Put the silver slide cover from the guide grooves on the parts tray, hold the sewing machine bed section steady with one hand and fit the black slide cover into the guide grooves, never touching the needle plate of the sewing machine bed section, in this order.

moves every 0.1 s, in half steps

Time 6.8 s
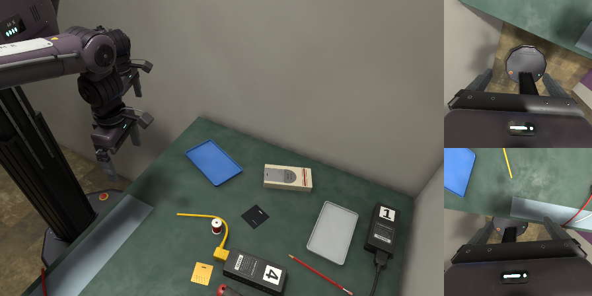C545 R438644378500600500474500403110e395554323 L422659452500600500474500403110e346628491

R498498502 L498500502
B503499500
B510496499
B520492499
B530488499
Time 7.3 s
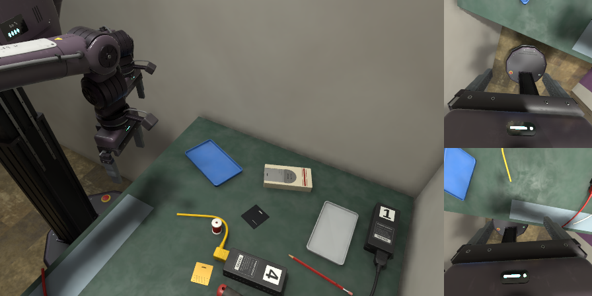C545 R442643375500600500474500403110e399554320 L427659449500600500474500403110e350628488

B538485498
B543482498
B547481498
B549480497
B549480497
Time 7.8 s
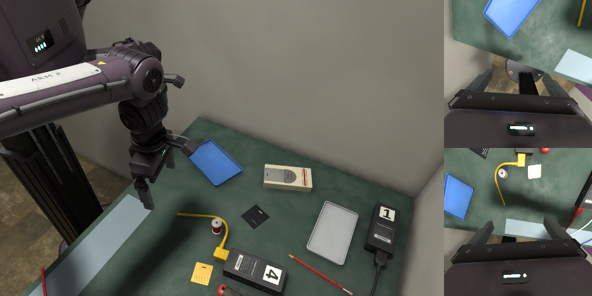C545 R464644357500600500473500404110e418554304 L449659431500600500473500404110e371628472

L496498502 B546481498
B541483498
B535486498
B527489499
B518493499
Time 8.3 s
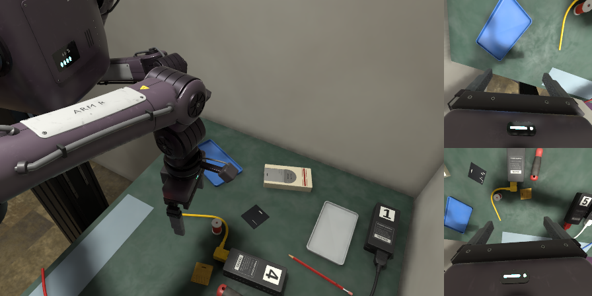C545 R481644343500600500472500404110e435553290 L466659417500600500472500404110e389628459

B508497500
hold
hold
hold
hold
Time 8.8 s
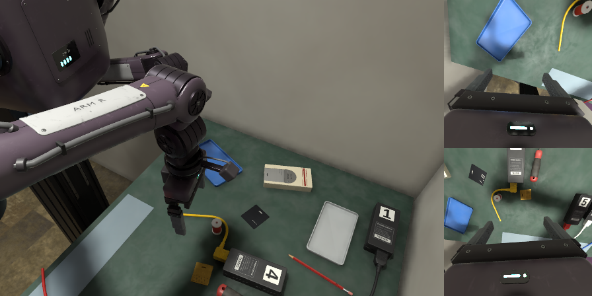C545 R481643343500600500472500404110e437553288 L466659418500600500472500404110e391628457

hold
hold
hold
hold
hold
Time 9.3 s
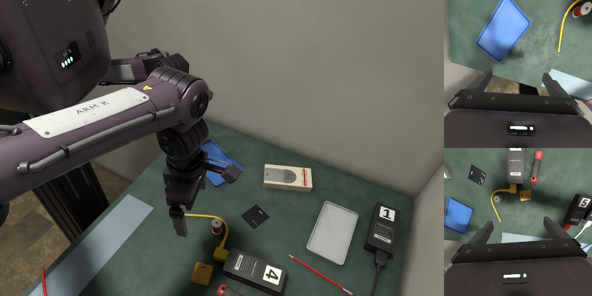C545 R481644343500600500472500404110e437554288 L467659417500600500472500404110e391628457

L508522502500498500460
L520550499500498500460
L530576498500496500460
L538588498500494500500
L554584495498494498460
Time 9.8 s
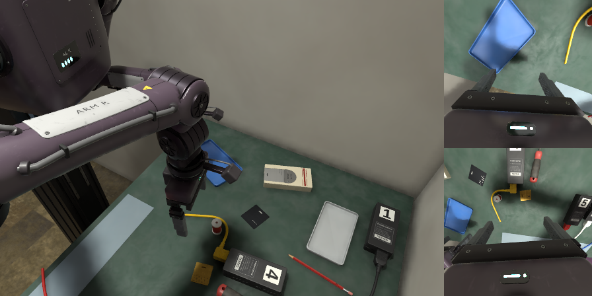C545 R481644343500600500472500404110e437554288 L475676416499600501476500403086e397631460

L572568494498496498500
L588542493500496500500
L600518489500494500500
L606506488500494498500
L606504490500496498500
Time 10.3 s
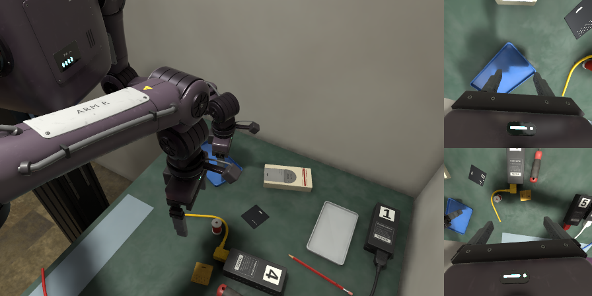C545 R481644343500600500472500404110e437554288 L501685413499600501481500402068e418635453

L606504490500496498500
L604504490500494498500
L596502491
L584502491498496498500
L566502494
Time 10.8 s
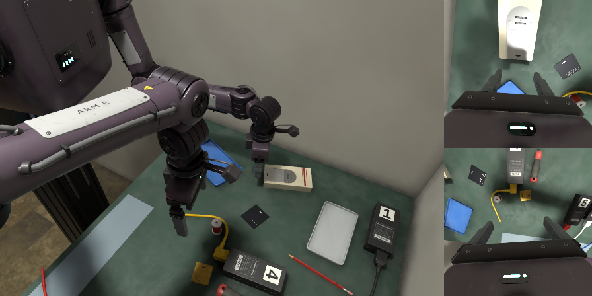C545 R481644343500600500472500404110e437553288 L527687410499600500485500401068e443632447

L544500498500498498500
L522498501
hold
hold
hold
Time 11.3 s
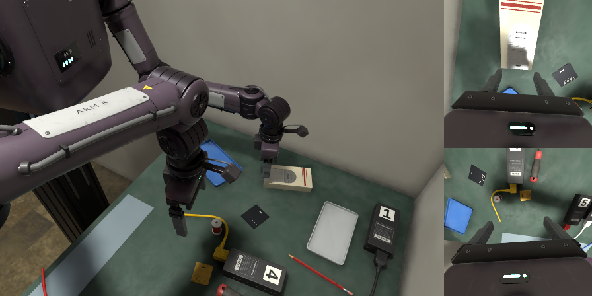C545 R481643343500600500472500404110e437553288 L532687410500600500485500401068e449630446

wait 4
L496498502
hold
hold
hold
L500504500500500500460
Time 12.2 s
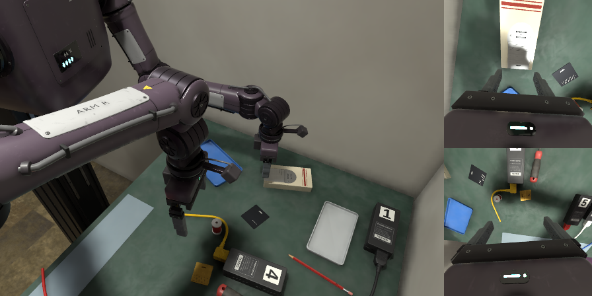C545 R481644343500600500472500404110e437553288 L532687410500600500485500401068e449630446

L502510500500500500460
L506518502500500500460
L506522502
L504522502500498500500
L504518502500498500468
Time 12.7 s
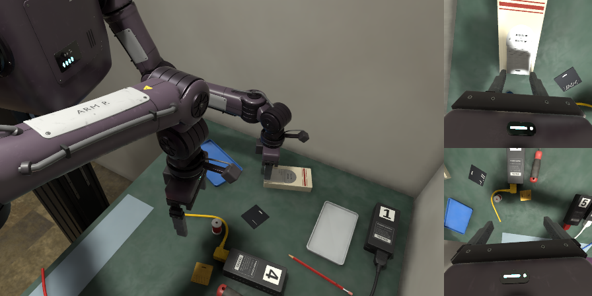C545 R481644343500600500472500404110e437553288 L533692410500600500486500401043e451629447

L504514502
L502512502
L500512502
L498510500
L496506500
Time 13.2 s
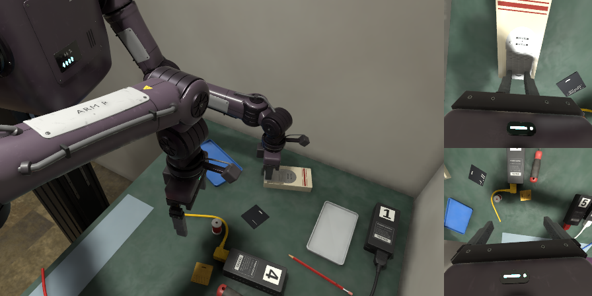C545 R481643343500600500472500404110e437553288 L534695410500600500486500401026e453628447

L490504503
L484504503
L478504503
L476504503
L476504503
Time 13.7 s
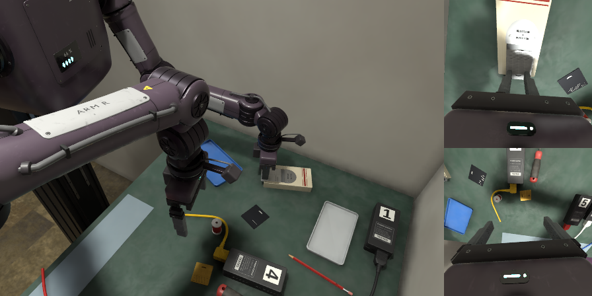C545 R481644343500600500472500404110e437554288 L531696410500600500486500401026e450630448

L476502503
L478502503
L484496503
L490490503500500500540
L496490502
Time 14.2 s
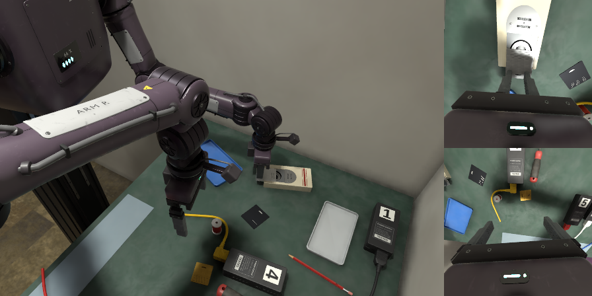C545 R481644343500600500472500404110e437554288 L527695411500600500486500401026e446631449

hold
hold
L498498500
hold
hold
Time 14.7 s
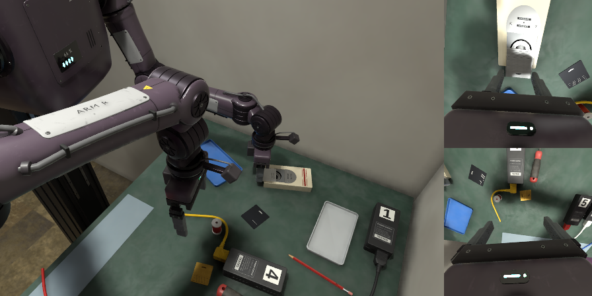C545 R481644343500600500472500404110e437553288 L527694411500600500486500401066e446631449

hold
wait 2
L498502502
L498506500
L500510500
L500508500
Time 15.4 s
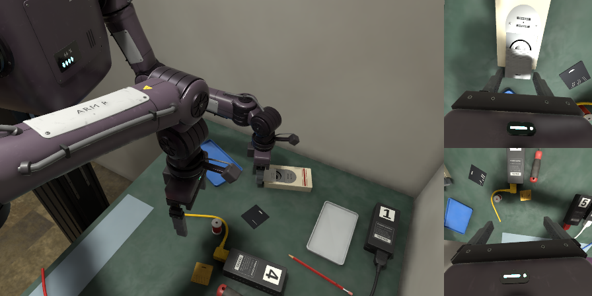C545 R481644343500600500472500404110e437553288 L527696411500600500486500401066e446631449

L498504502
hold
L498498500500500500486
L498498500
hold
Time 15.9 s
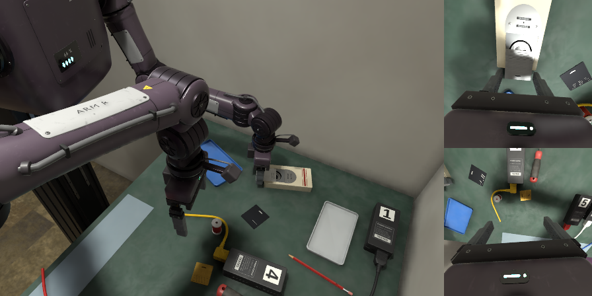C545 R481644343500600500472500404110e437553288 L527696411500600500486500401063e446631449

hold
hold
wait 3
L492498502
L482498503
L470498506
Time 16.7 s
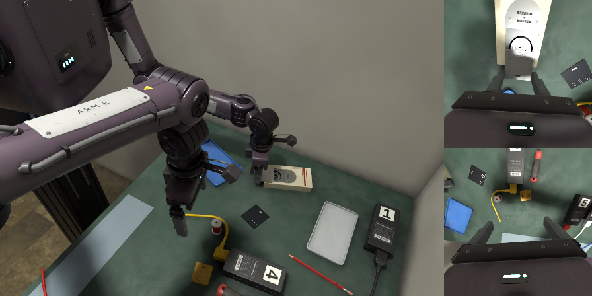C545 R481644343500600500472500404110e437553288 L525696411500600500486500401057e445632449

L462498506
L458500506
L460496506
L474478505500498500500
L482460505500494500500
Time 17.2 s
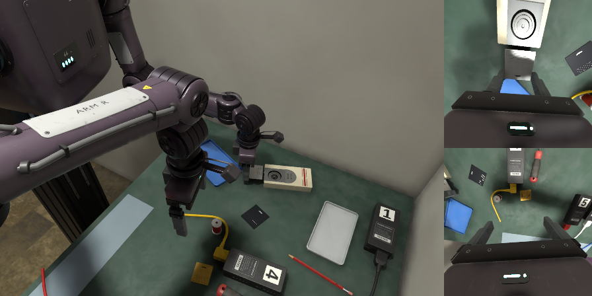C545 R481643343500600500472500404110e437553288 L517694412500600500487500401057e435634452

L465454512500486500500
L437462521500478502500
L419478526500474500500
L413492529500474500500
L419502526500476500500
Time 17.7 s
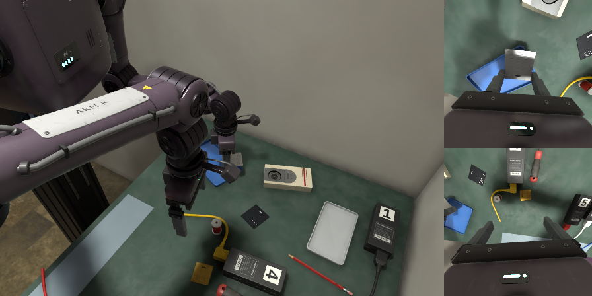C545 R481643343500600500472500404110e437554288 L498687418500600500509500400057e418635456

L429508524500480502500e441492523
L445510517500484502500e457492516
L463510512500488500500e471494516
L480506507500494500500
hold
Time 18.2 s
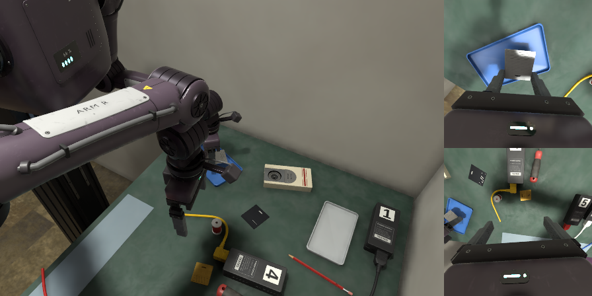C545 R481644343500600500472500404110e437554288 L487689422500600500520500402057e407633462

hold
hold
hold
L498520502
L498542502500498500500
L500546502
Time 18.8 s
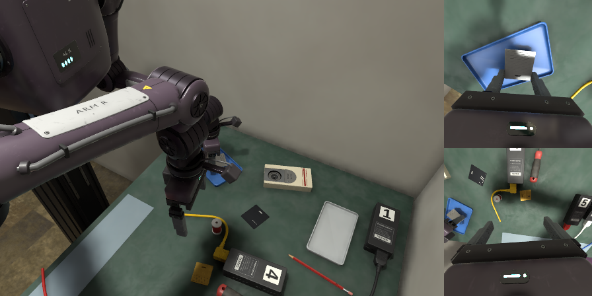C545 R481644343500600500472500404110e437554288 L487695422499600500521501402057e407633463

L500538500
L500524502500500498500
L498512502500500498510
L498504500500500500508
hold
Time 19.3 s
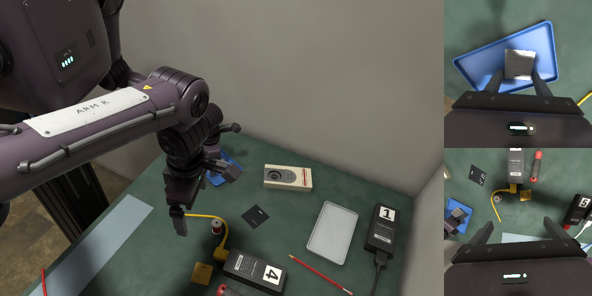C545 R481643343500600500472500404110e437554288 L487700422500600501521501402068e409634465

hold
hold
hold
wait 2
L498478502
L498458500500502500500
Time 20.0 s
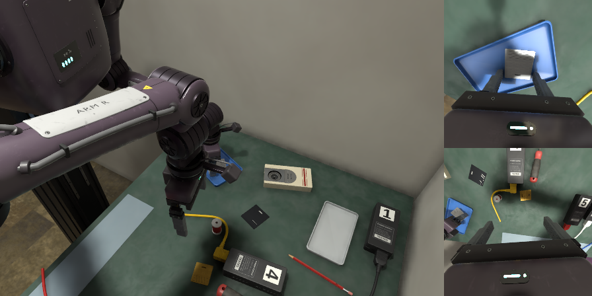C545 R481644343500600500472500404110e437554288 L487698422500600500521501402065e409634464

L502460496500516500500
L506472492500532500500
L515482481500546500500
L520488471500558500503
L528494462498562500500
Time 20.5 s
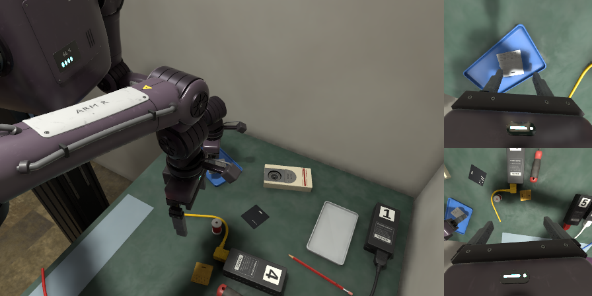C545 R481644343500600500472500404110e437554288 L491691418500600500487500401065e412634460

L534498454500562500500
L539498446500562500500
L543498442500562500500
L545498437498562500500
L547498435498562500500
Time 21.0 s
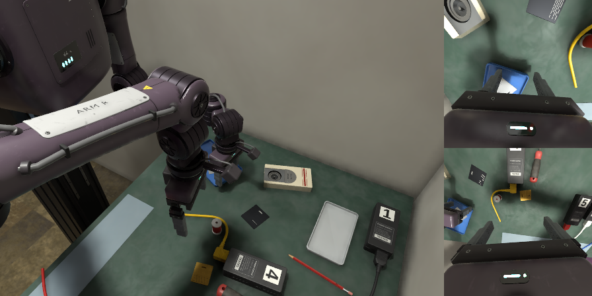C545 R481644343500600500472500404110e437554288 L502691402499600500433500426068e429635451

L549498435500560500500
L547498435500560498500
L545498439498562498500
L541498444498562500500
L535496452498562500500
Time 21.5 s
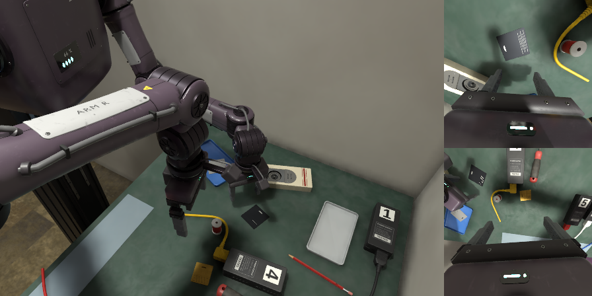C545 R481644343500600500472500404110e437553288 L515691385500600500403500476068e450629441

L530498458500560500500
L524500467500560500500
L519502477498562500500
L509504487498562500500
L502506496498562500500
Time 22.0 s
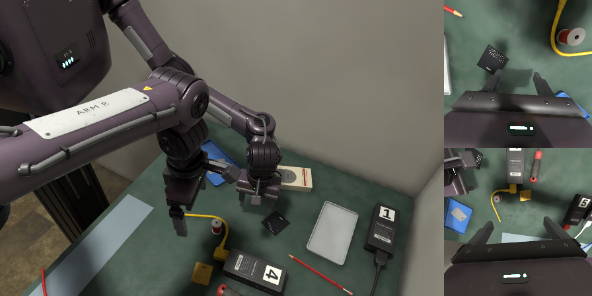C545 R481644343500600500472500404110e437553288 L521692376499600501406499535068e464620436

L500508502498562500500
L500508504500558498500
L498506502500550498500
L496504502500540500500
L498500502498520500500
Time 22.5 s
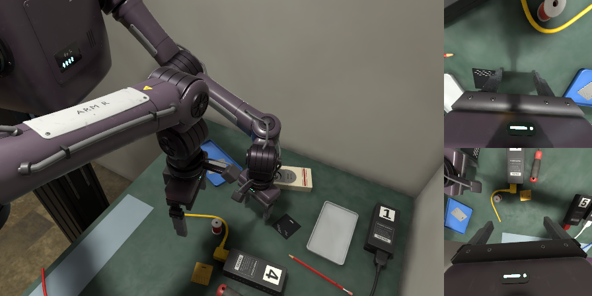C545 R481644343500600500472500404110e437553288 L521695376500600501435500576068e470616437

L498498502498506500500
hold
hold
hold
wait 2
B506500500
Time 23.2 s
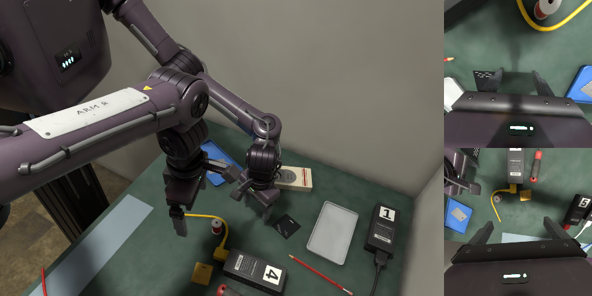C545 R481644343500600500472500404110e437553288 L521694376500600500437500578068e470616437

B516501500
B527502500
B534503499
B537503499
B536503500
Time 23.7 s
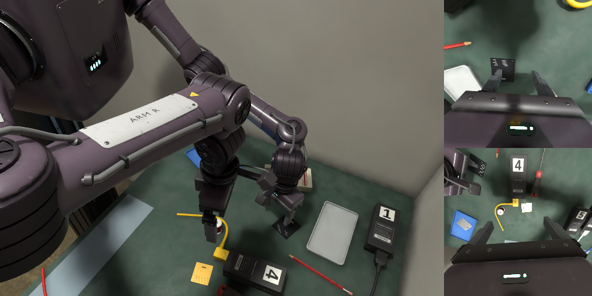C545 R498644339499600500472500404110e451554286 L538695372500600500437500578068e484615433

L492496504500500500500 B532503500
L490494505 B524502499
B512501500
hold
hold
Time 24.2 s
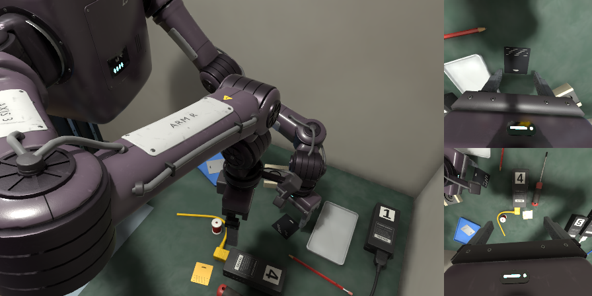C545 R506644338500600500472500404110e461553283 L546695371500600500437500578068e494616432

hold
hold
hold
hold
hold
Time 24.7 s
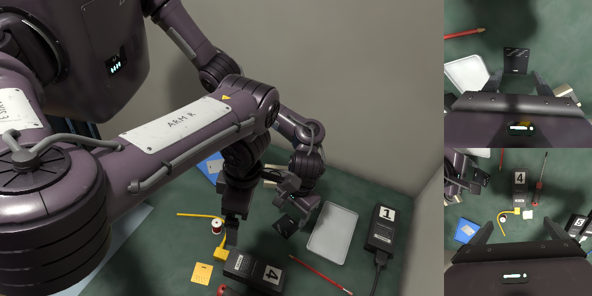C545 R506644338500600500472500404110e461554283 L546695370500600500437500578068e494615432

hold
hold
hold
L494508492
L491518482500498500500
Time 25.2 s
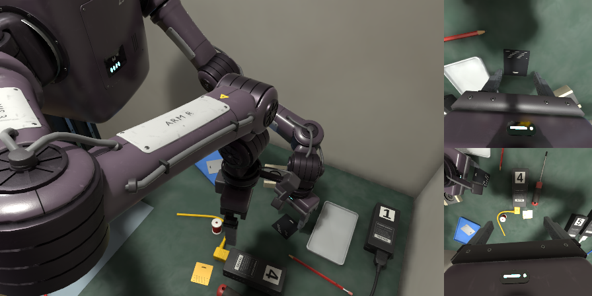C545 R506644338500600500472500404110e461553283 L545696369500600500437500578068e494615431

L491522484
L491520490500498500500
L494518498
L496514502
L498506504
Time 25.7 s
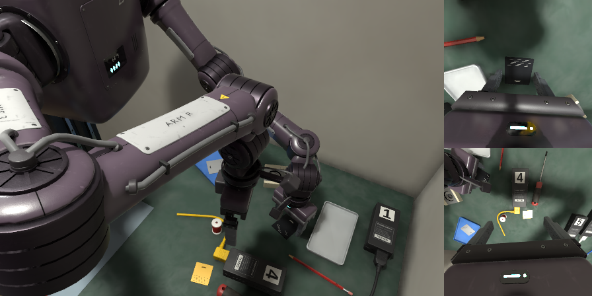C545 R505644338500600500472500404110e461553283 L544701367500600500436499577068e494614428

hold
hold
L498502504500500500485
hold
hold
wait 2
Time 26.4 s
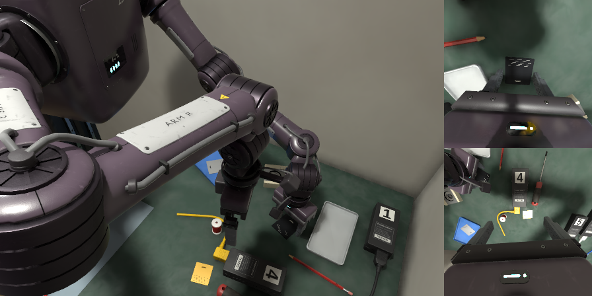C545 R505644338500600500472500404110e461553283 L544701367500600500437500577058e495614428

hold
hold
hold
R500502500500484500500e504482506 L498500502506500494500
R502504496500464500500 L498500502509500487500
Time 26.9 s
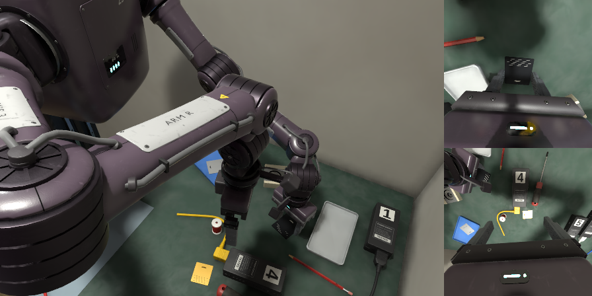C545 R505644337500600500477500403110e462552284 L544701367502600502436500577058e494615428

R504506492500448500500e502486504 L498498504511500485500
R503512486500440500490e500492502 L496494504511498487500
R507516482500436500500e500496500 L496476502
R511520477500434500500 L496458502502498498500
R513524477500434498500 L498456504500484500500
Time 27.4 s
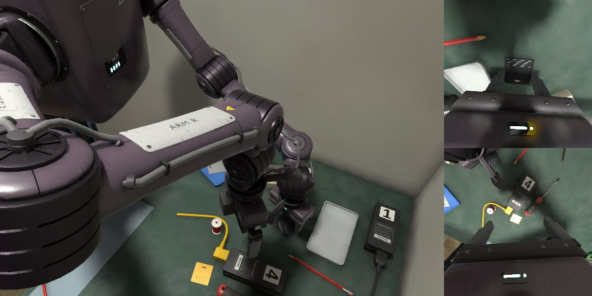C545 R508648333499600500533501406110e461550284 L544696367510599509435500576058e493616430

R515528475500434498500 L496466504498466500500
R517530475500434500500e508502506 L496476500498450502500
R519534479500434500500e515500511 L496484502496438502500
R523536483500434498500e521506517 L490492507496434502500
R525536487500434498500e525508521 L487496515496434502500
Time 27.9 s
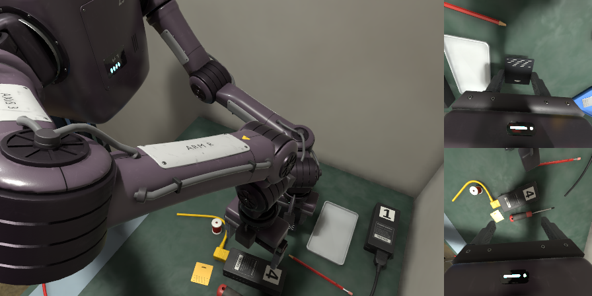C545 R513657326499600501582501443100e463551285 L543691368504599510407500537058e488619428

R528536492500434498500 L475498523496434500500
R528538496500434498500 L462498536496434500500
R530538502498434498500 L448498545496432500500
R530536506498434500500e534526530 L438498546496432498500
R531534512500434500500e532532532 L430500542496434498500
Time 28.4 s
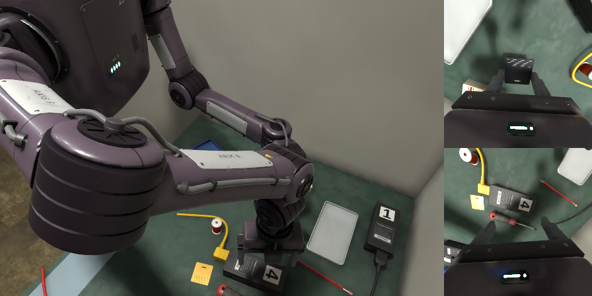C545 R522668325499600500600501503100e471555292 L532691377499600506404500473058e470630435

R531534514500436498500e528532528 L426500536496436498500
R529532518500436498500e530528532 L423500524498434498500
R527528520500434500500e528528536 L425500512498434498500
R525526521500434500500e526526537 L432500504498434498500
R523522521500434498500e524522533 L442500497496436498500
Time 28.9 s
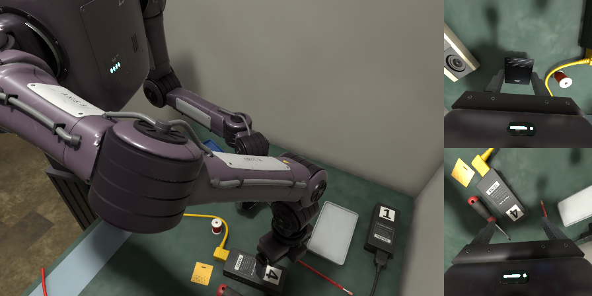C545 R530677329499600500579501561100e478562300 L512691382498600502438500421058e451635445

R519516517500434498500e516516527 L460498496498446498500
R513514515500436500500e513516525 L474500497500458498500
R511508511500446500500e509518518 L488498497500476498500
R504506508500458498500e504514508
R500502504500476498500
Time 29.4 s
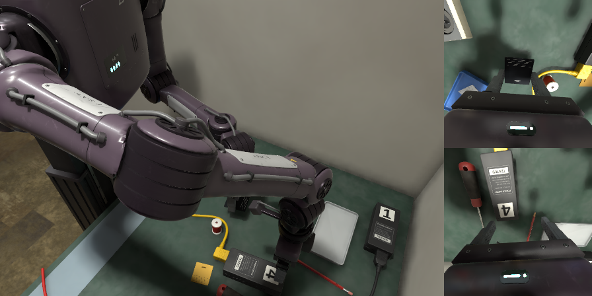C545 R534681333500600500536500593100e481566305 L506691381500600500467500406058e448636450

hold
hold
L498500502
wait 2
R496498502
hold
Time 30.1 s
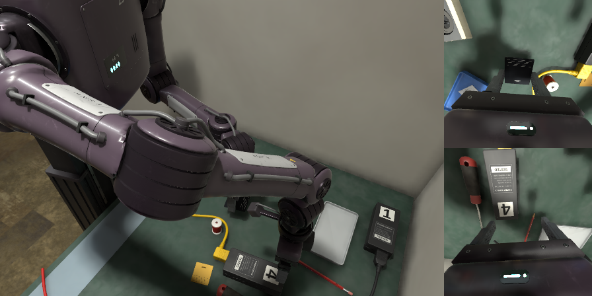C545 R534681333500600500533500594100e481566305 L506691381500600500466500406058e448635450

hold
hold
B501502505
B502509519
B504518537
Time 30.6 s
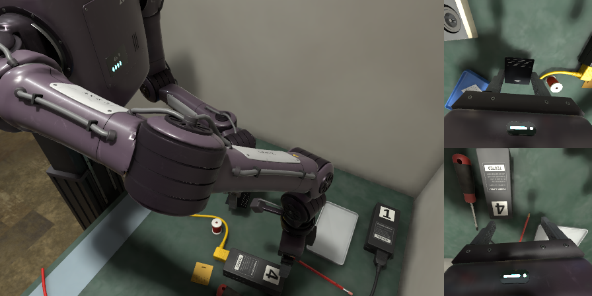C545 R537681338500600501530499596100e484566308 L508691386500600501470501405058e447635452

R500496510 B505525550
B506527554
L498498506498500500500 B506525548
B504517534
B501507516
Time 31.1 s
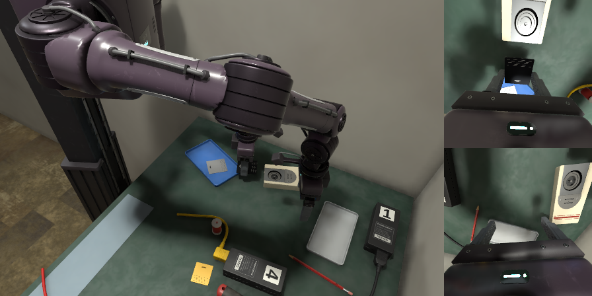C545 R552681374500600499513501599100e505565333 L515691415499600499486499401058e443635468

hold
R496500487
hold
hold
hold
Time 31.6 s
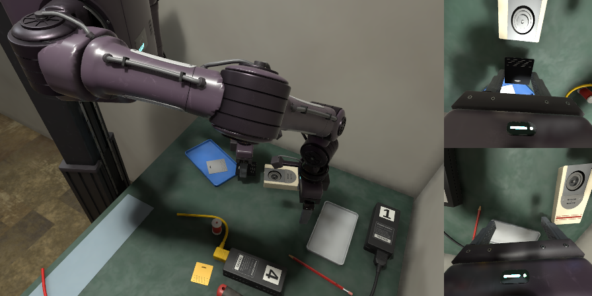C545 R552681371500600500513500599100e505566333 L515691413500600500486500401058e443635468

hold
hold
hold
hold
R504500517502500500500 L500500500500500502500
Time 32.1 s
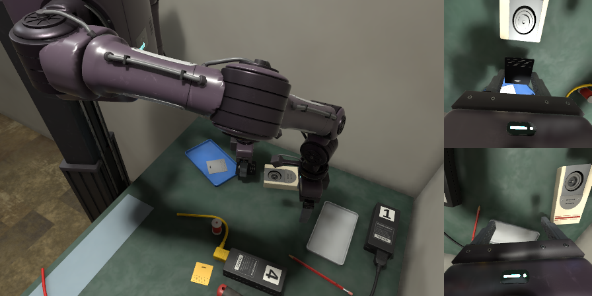C545 R552681372500600500513500599100e505566334 L515691413500600500486500401058e443635468

R511500538504500499500 L502500500499500504500
R516500555506500499500 L504502499501500504500
R521500566508500499500 L504502499501500506500
R522500570509500497500 L504502499501500506500
R522502570509500497500 L504502499501500506500
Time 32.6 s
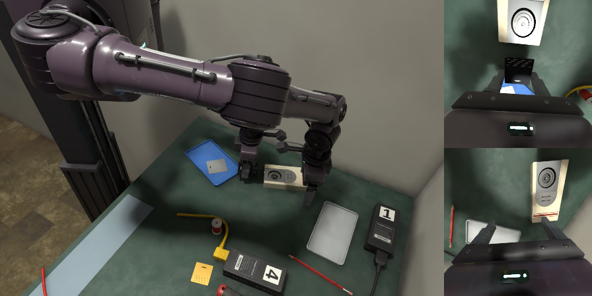C545 R557682388501600507513493599100e508569343 L516692413494600501486500401058e445635464

R522504570510502498500 L502502498
R520506570510502499500 L500500498499500504500
R519512561508500499500
R517520551507500497500
R511520536507500497500
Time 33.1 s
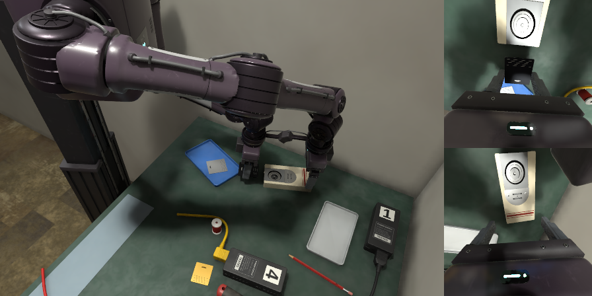C545 R563686405502599515514485598100e508576357 L517692412491600501486500401058e446635462

R507516523506500499500
R501510510
hold
hold
hold
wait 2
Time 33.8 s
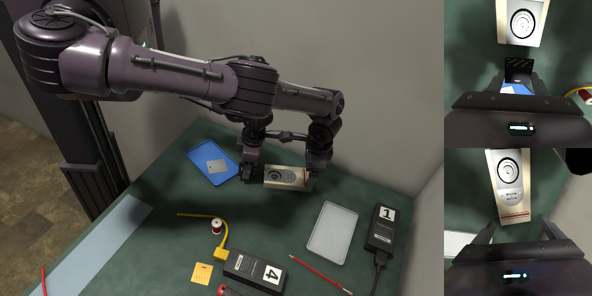C545 R564688407502598517514483597100e507579361 L517692412491600501486500401058e446635462

R498506500500500498494 L504502501
R498518500 L508506499
R496530499500500500500 L510510498
R498534500 L512512500
R496530497 L510510499
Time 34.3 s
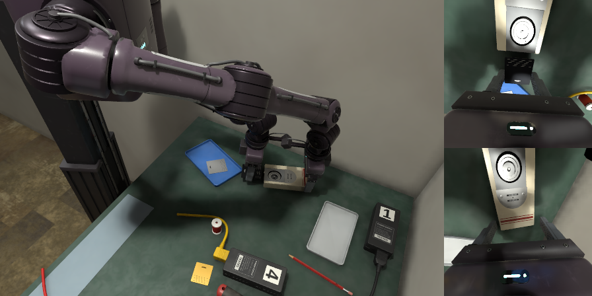C545 R564695407502598517514483597094e506584365 L520695412491600501486500401058e449635462

R498520500 L506506499
R498512500 L502502498
R494508499
R496504497
hold
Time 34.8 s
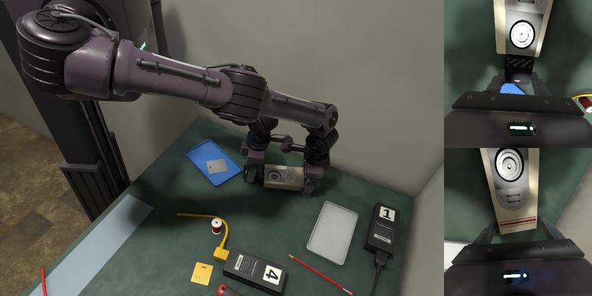C545 R565698407503598517514483597094e504588368 L520695412491600501486500401058e450635461

hold
R494496499500500500476
hold
hold
hold
hold
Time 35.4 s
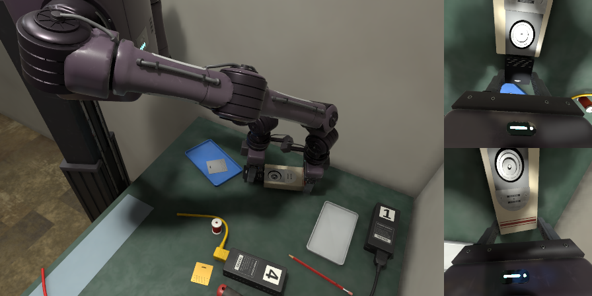C545 R564698407503598517514483597082e504588368 L520695412491600501486500401058e450635461

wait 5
R494496497
hold
hold
hold
L500500500
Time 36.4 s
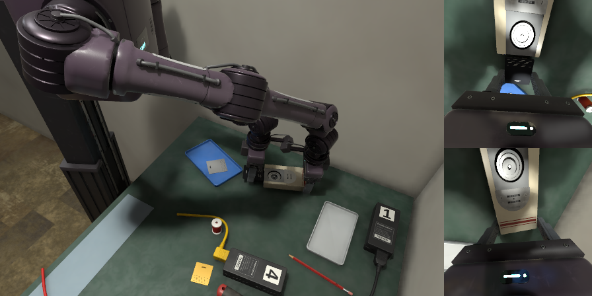C545 R564698406503598517514483597082e504587368 L520695412491600501486500401058e450635461

L504500501
L506500499
L504498499
hold
L500498500
L500500500
hold
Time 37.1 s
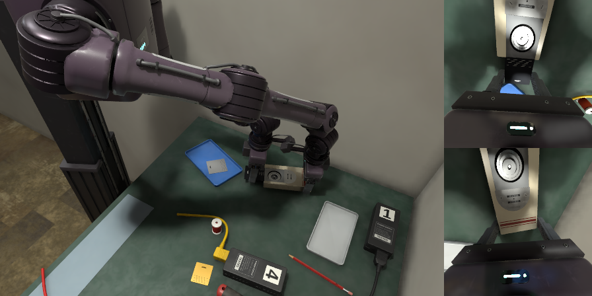C545 R564698406503598517514483597082e504587368 L522696412491600501486500401058e451635461

L500500500
L502500500
L502500500
L502500500
hold
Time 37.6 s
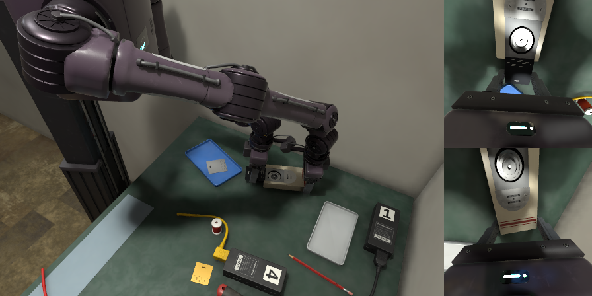C545 R564698406503598517514483597082e504587368 L522696411492600501486500401058e452634461

hold
hold
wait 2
L504498501
L508498499
L514498498
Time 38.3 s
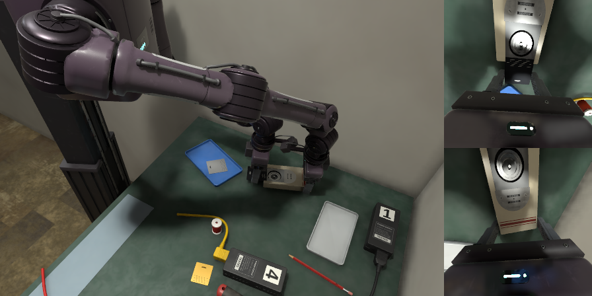C545 R564698406503598517514483597082e504587368 L524696411491600501486500401058e453634460

L516498498
L516498498
L514498498500500500510
L508498499500500500507
hold
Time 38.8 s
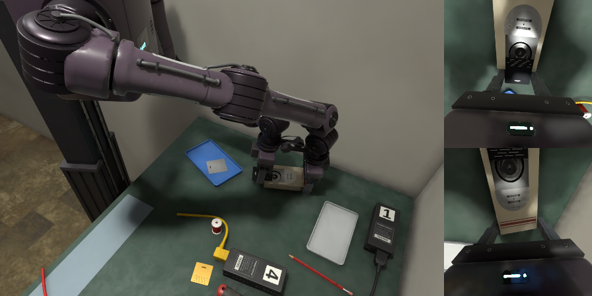C545 R564698407503598517514483597082e504587368 L528696411491600501486499401058e456633458

hold
hold
hold
L496498499500500498500
L488494500501500496500
L477488503501500494500
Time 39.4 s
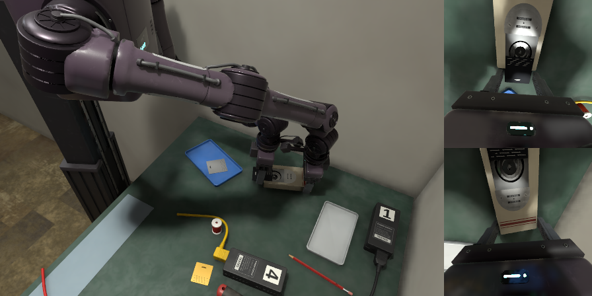C545 R564698407503598517514483597082e504587368 L527696411492600501486500401065e455634459

L469488503499500492500
L465494503499500492500
L467498505499500494500
L471498504499500494500
L482498501
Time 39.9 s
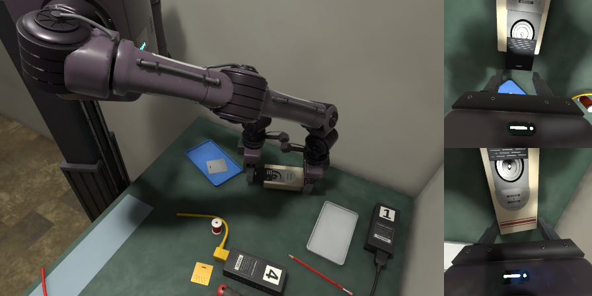C545 R564698406503598517514483597082e504587368 L519694412499600500486500401065e447635467

hold
hold
L498500498500500500461
hold
L498498500
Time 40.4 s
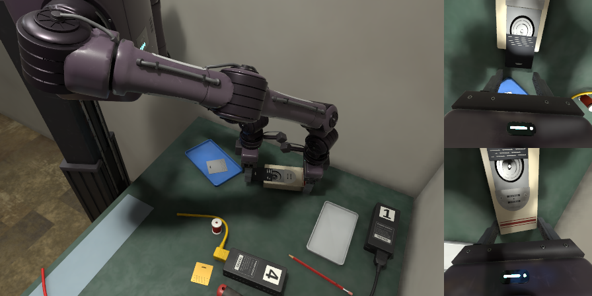C545 R564698406502599517514483597082e504587368 L518694412500600500486500401065e447635467

hold
hold
hold
hold
hold
L498500500
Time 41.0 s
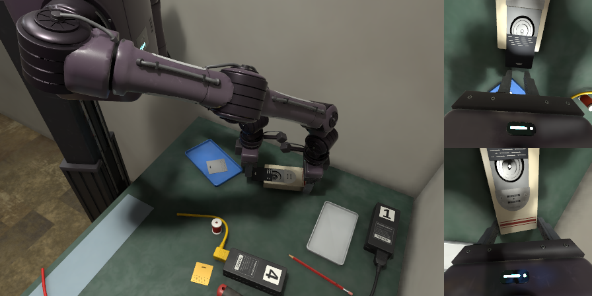C545 R564698406503599517514483597082e504587368 L518694412500600500486500401026e447635467

L498512500
L498522500
L504514501
L510504499
L517498496
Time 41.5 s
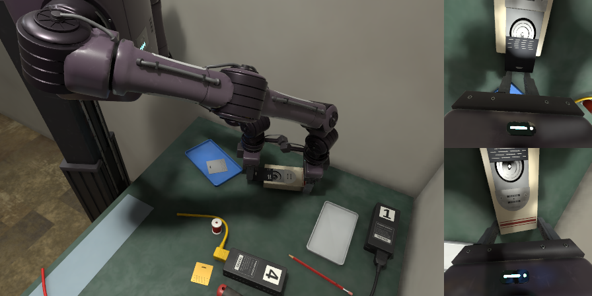C545 R564698406503599517514483597082e504587368 L520698412500600500486500401026e448635467

L519498495
L521498497
L521498497
L523498497
L523496497
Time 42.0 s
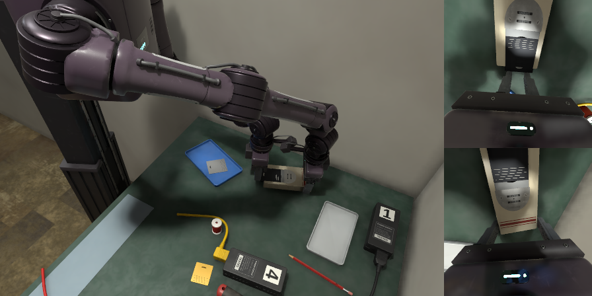C545 R564698406503599517514483597082e504587368 L526697411499600500486500401026e453635464

L517498496
L512498498
hold
hold
L500498500
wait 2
R494496499500500500514 L486490502
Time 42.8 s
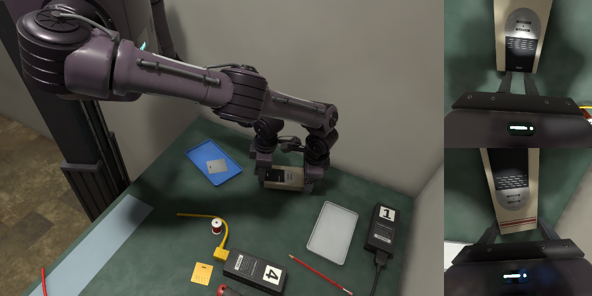C545 R565698406503599517514483597082e504587368 L529697410499600500486500401026e455634463

L473480504500500500540
L471462504500500500540
L477444503500500500540
L483440504500500500540
R496494499 L490444502500500500540
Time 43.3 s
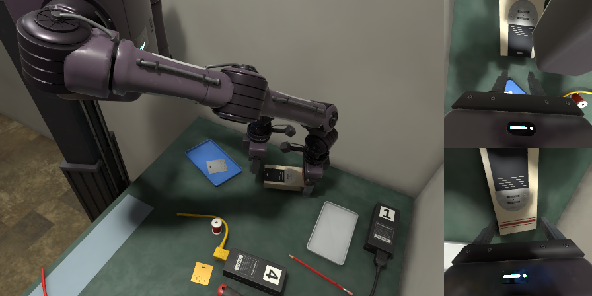C545 R564698407503599517514483598096e504587368 L523686411500600500486500401050e449635463

R496476497 L494456501500500500540
R498452498 L496468499500500500535
R503432496 L496482497
R502428498
R504438499 L498498500
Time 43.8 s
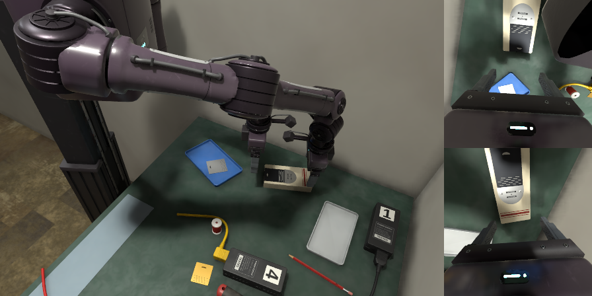C545 R565685406503599517514483597096e508578359 L522679411500600500486500401100e448635462

R502456498
R500476500
hold
R498498500
hold
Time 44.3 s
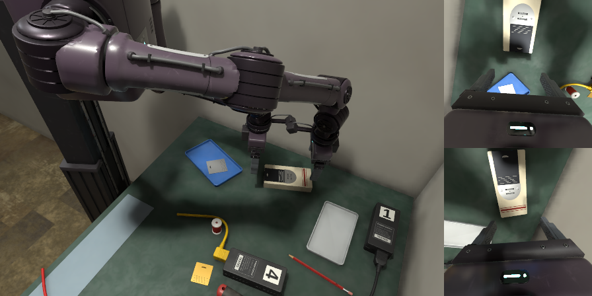C545 R566679406503599517514483597096e508574358 L522679411500600500486500401100e448635462

hold
hold
hold
hold
hold
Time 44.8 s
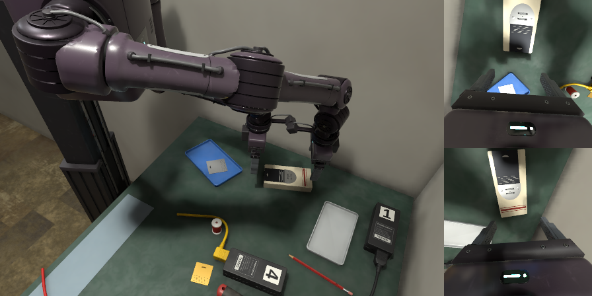C545 R566679406503599517514483597096e508574358 L522679411500600500486500401100e448635462

hold
hold
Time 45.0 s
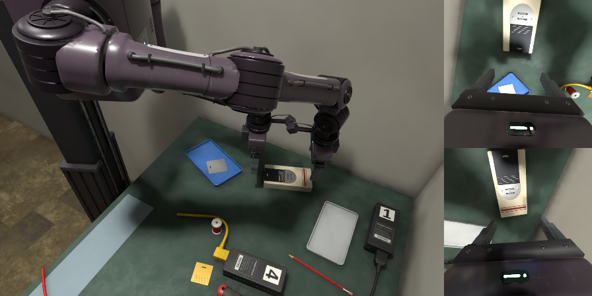C545 R566679406503599517514483597096e508574358 L522679411500600500486500401100e448635462

hold
hold
R498498500
hold
hold
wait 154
done
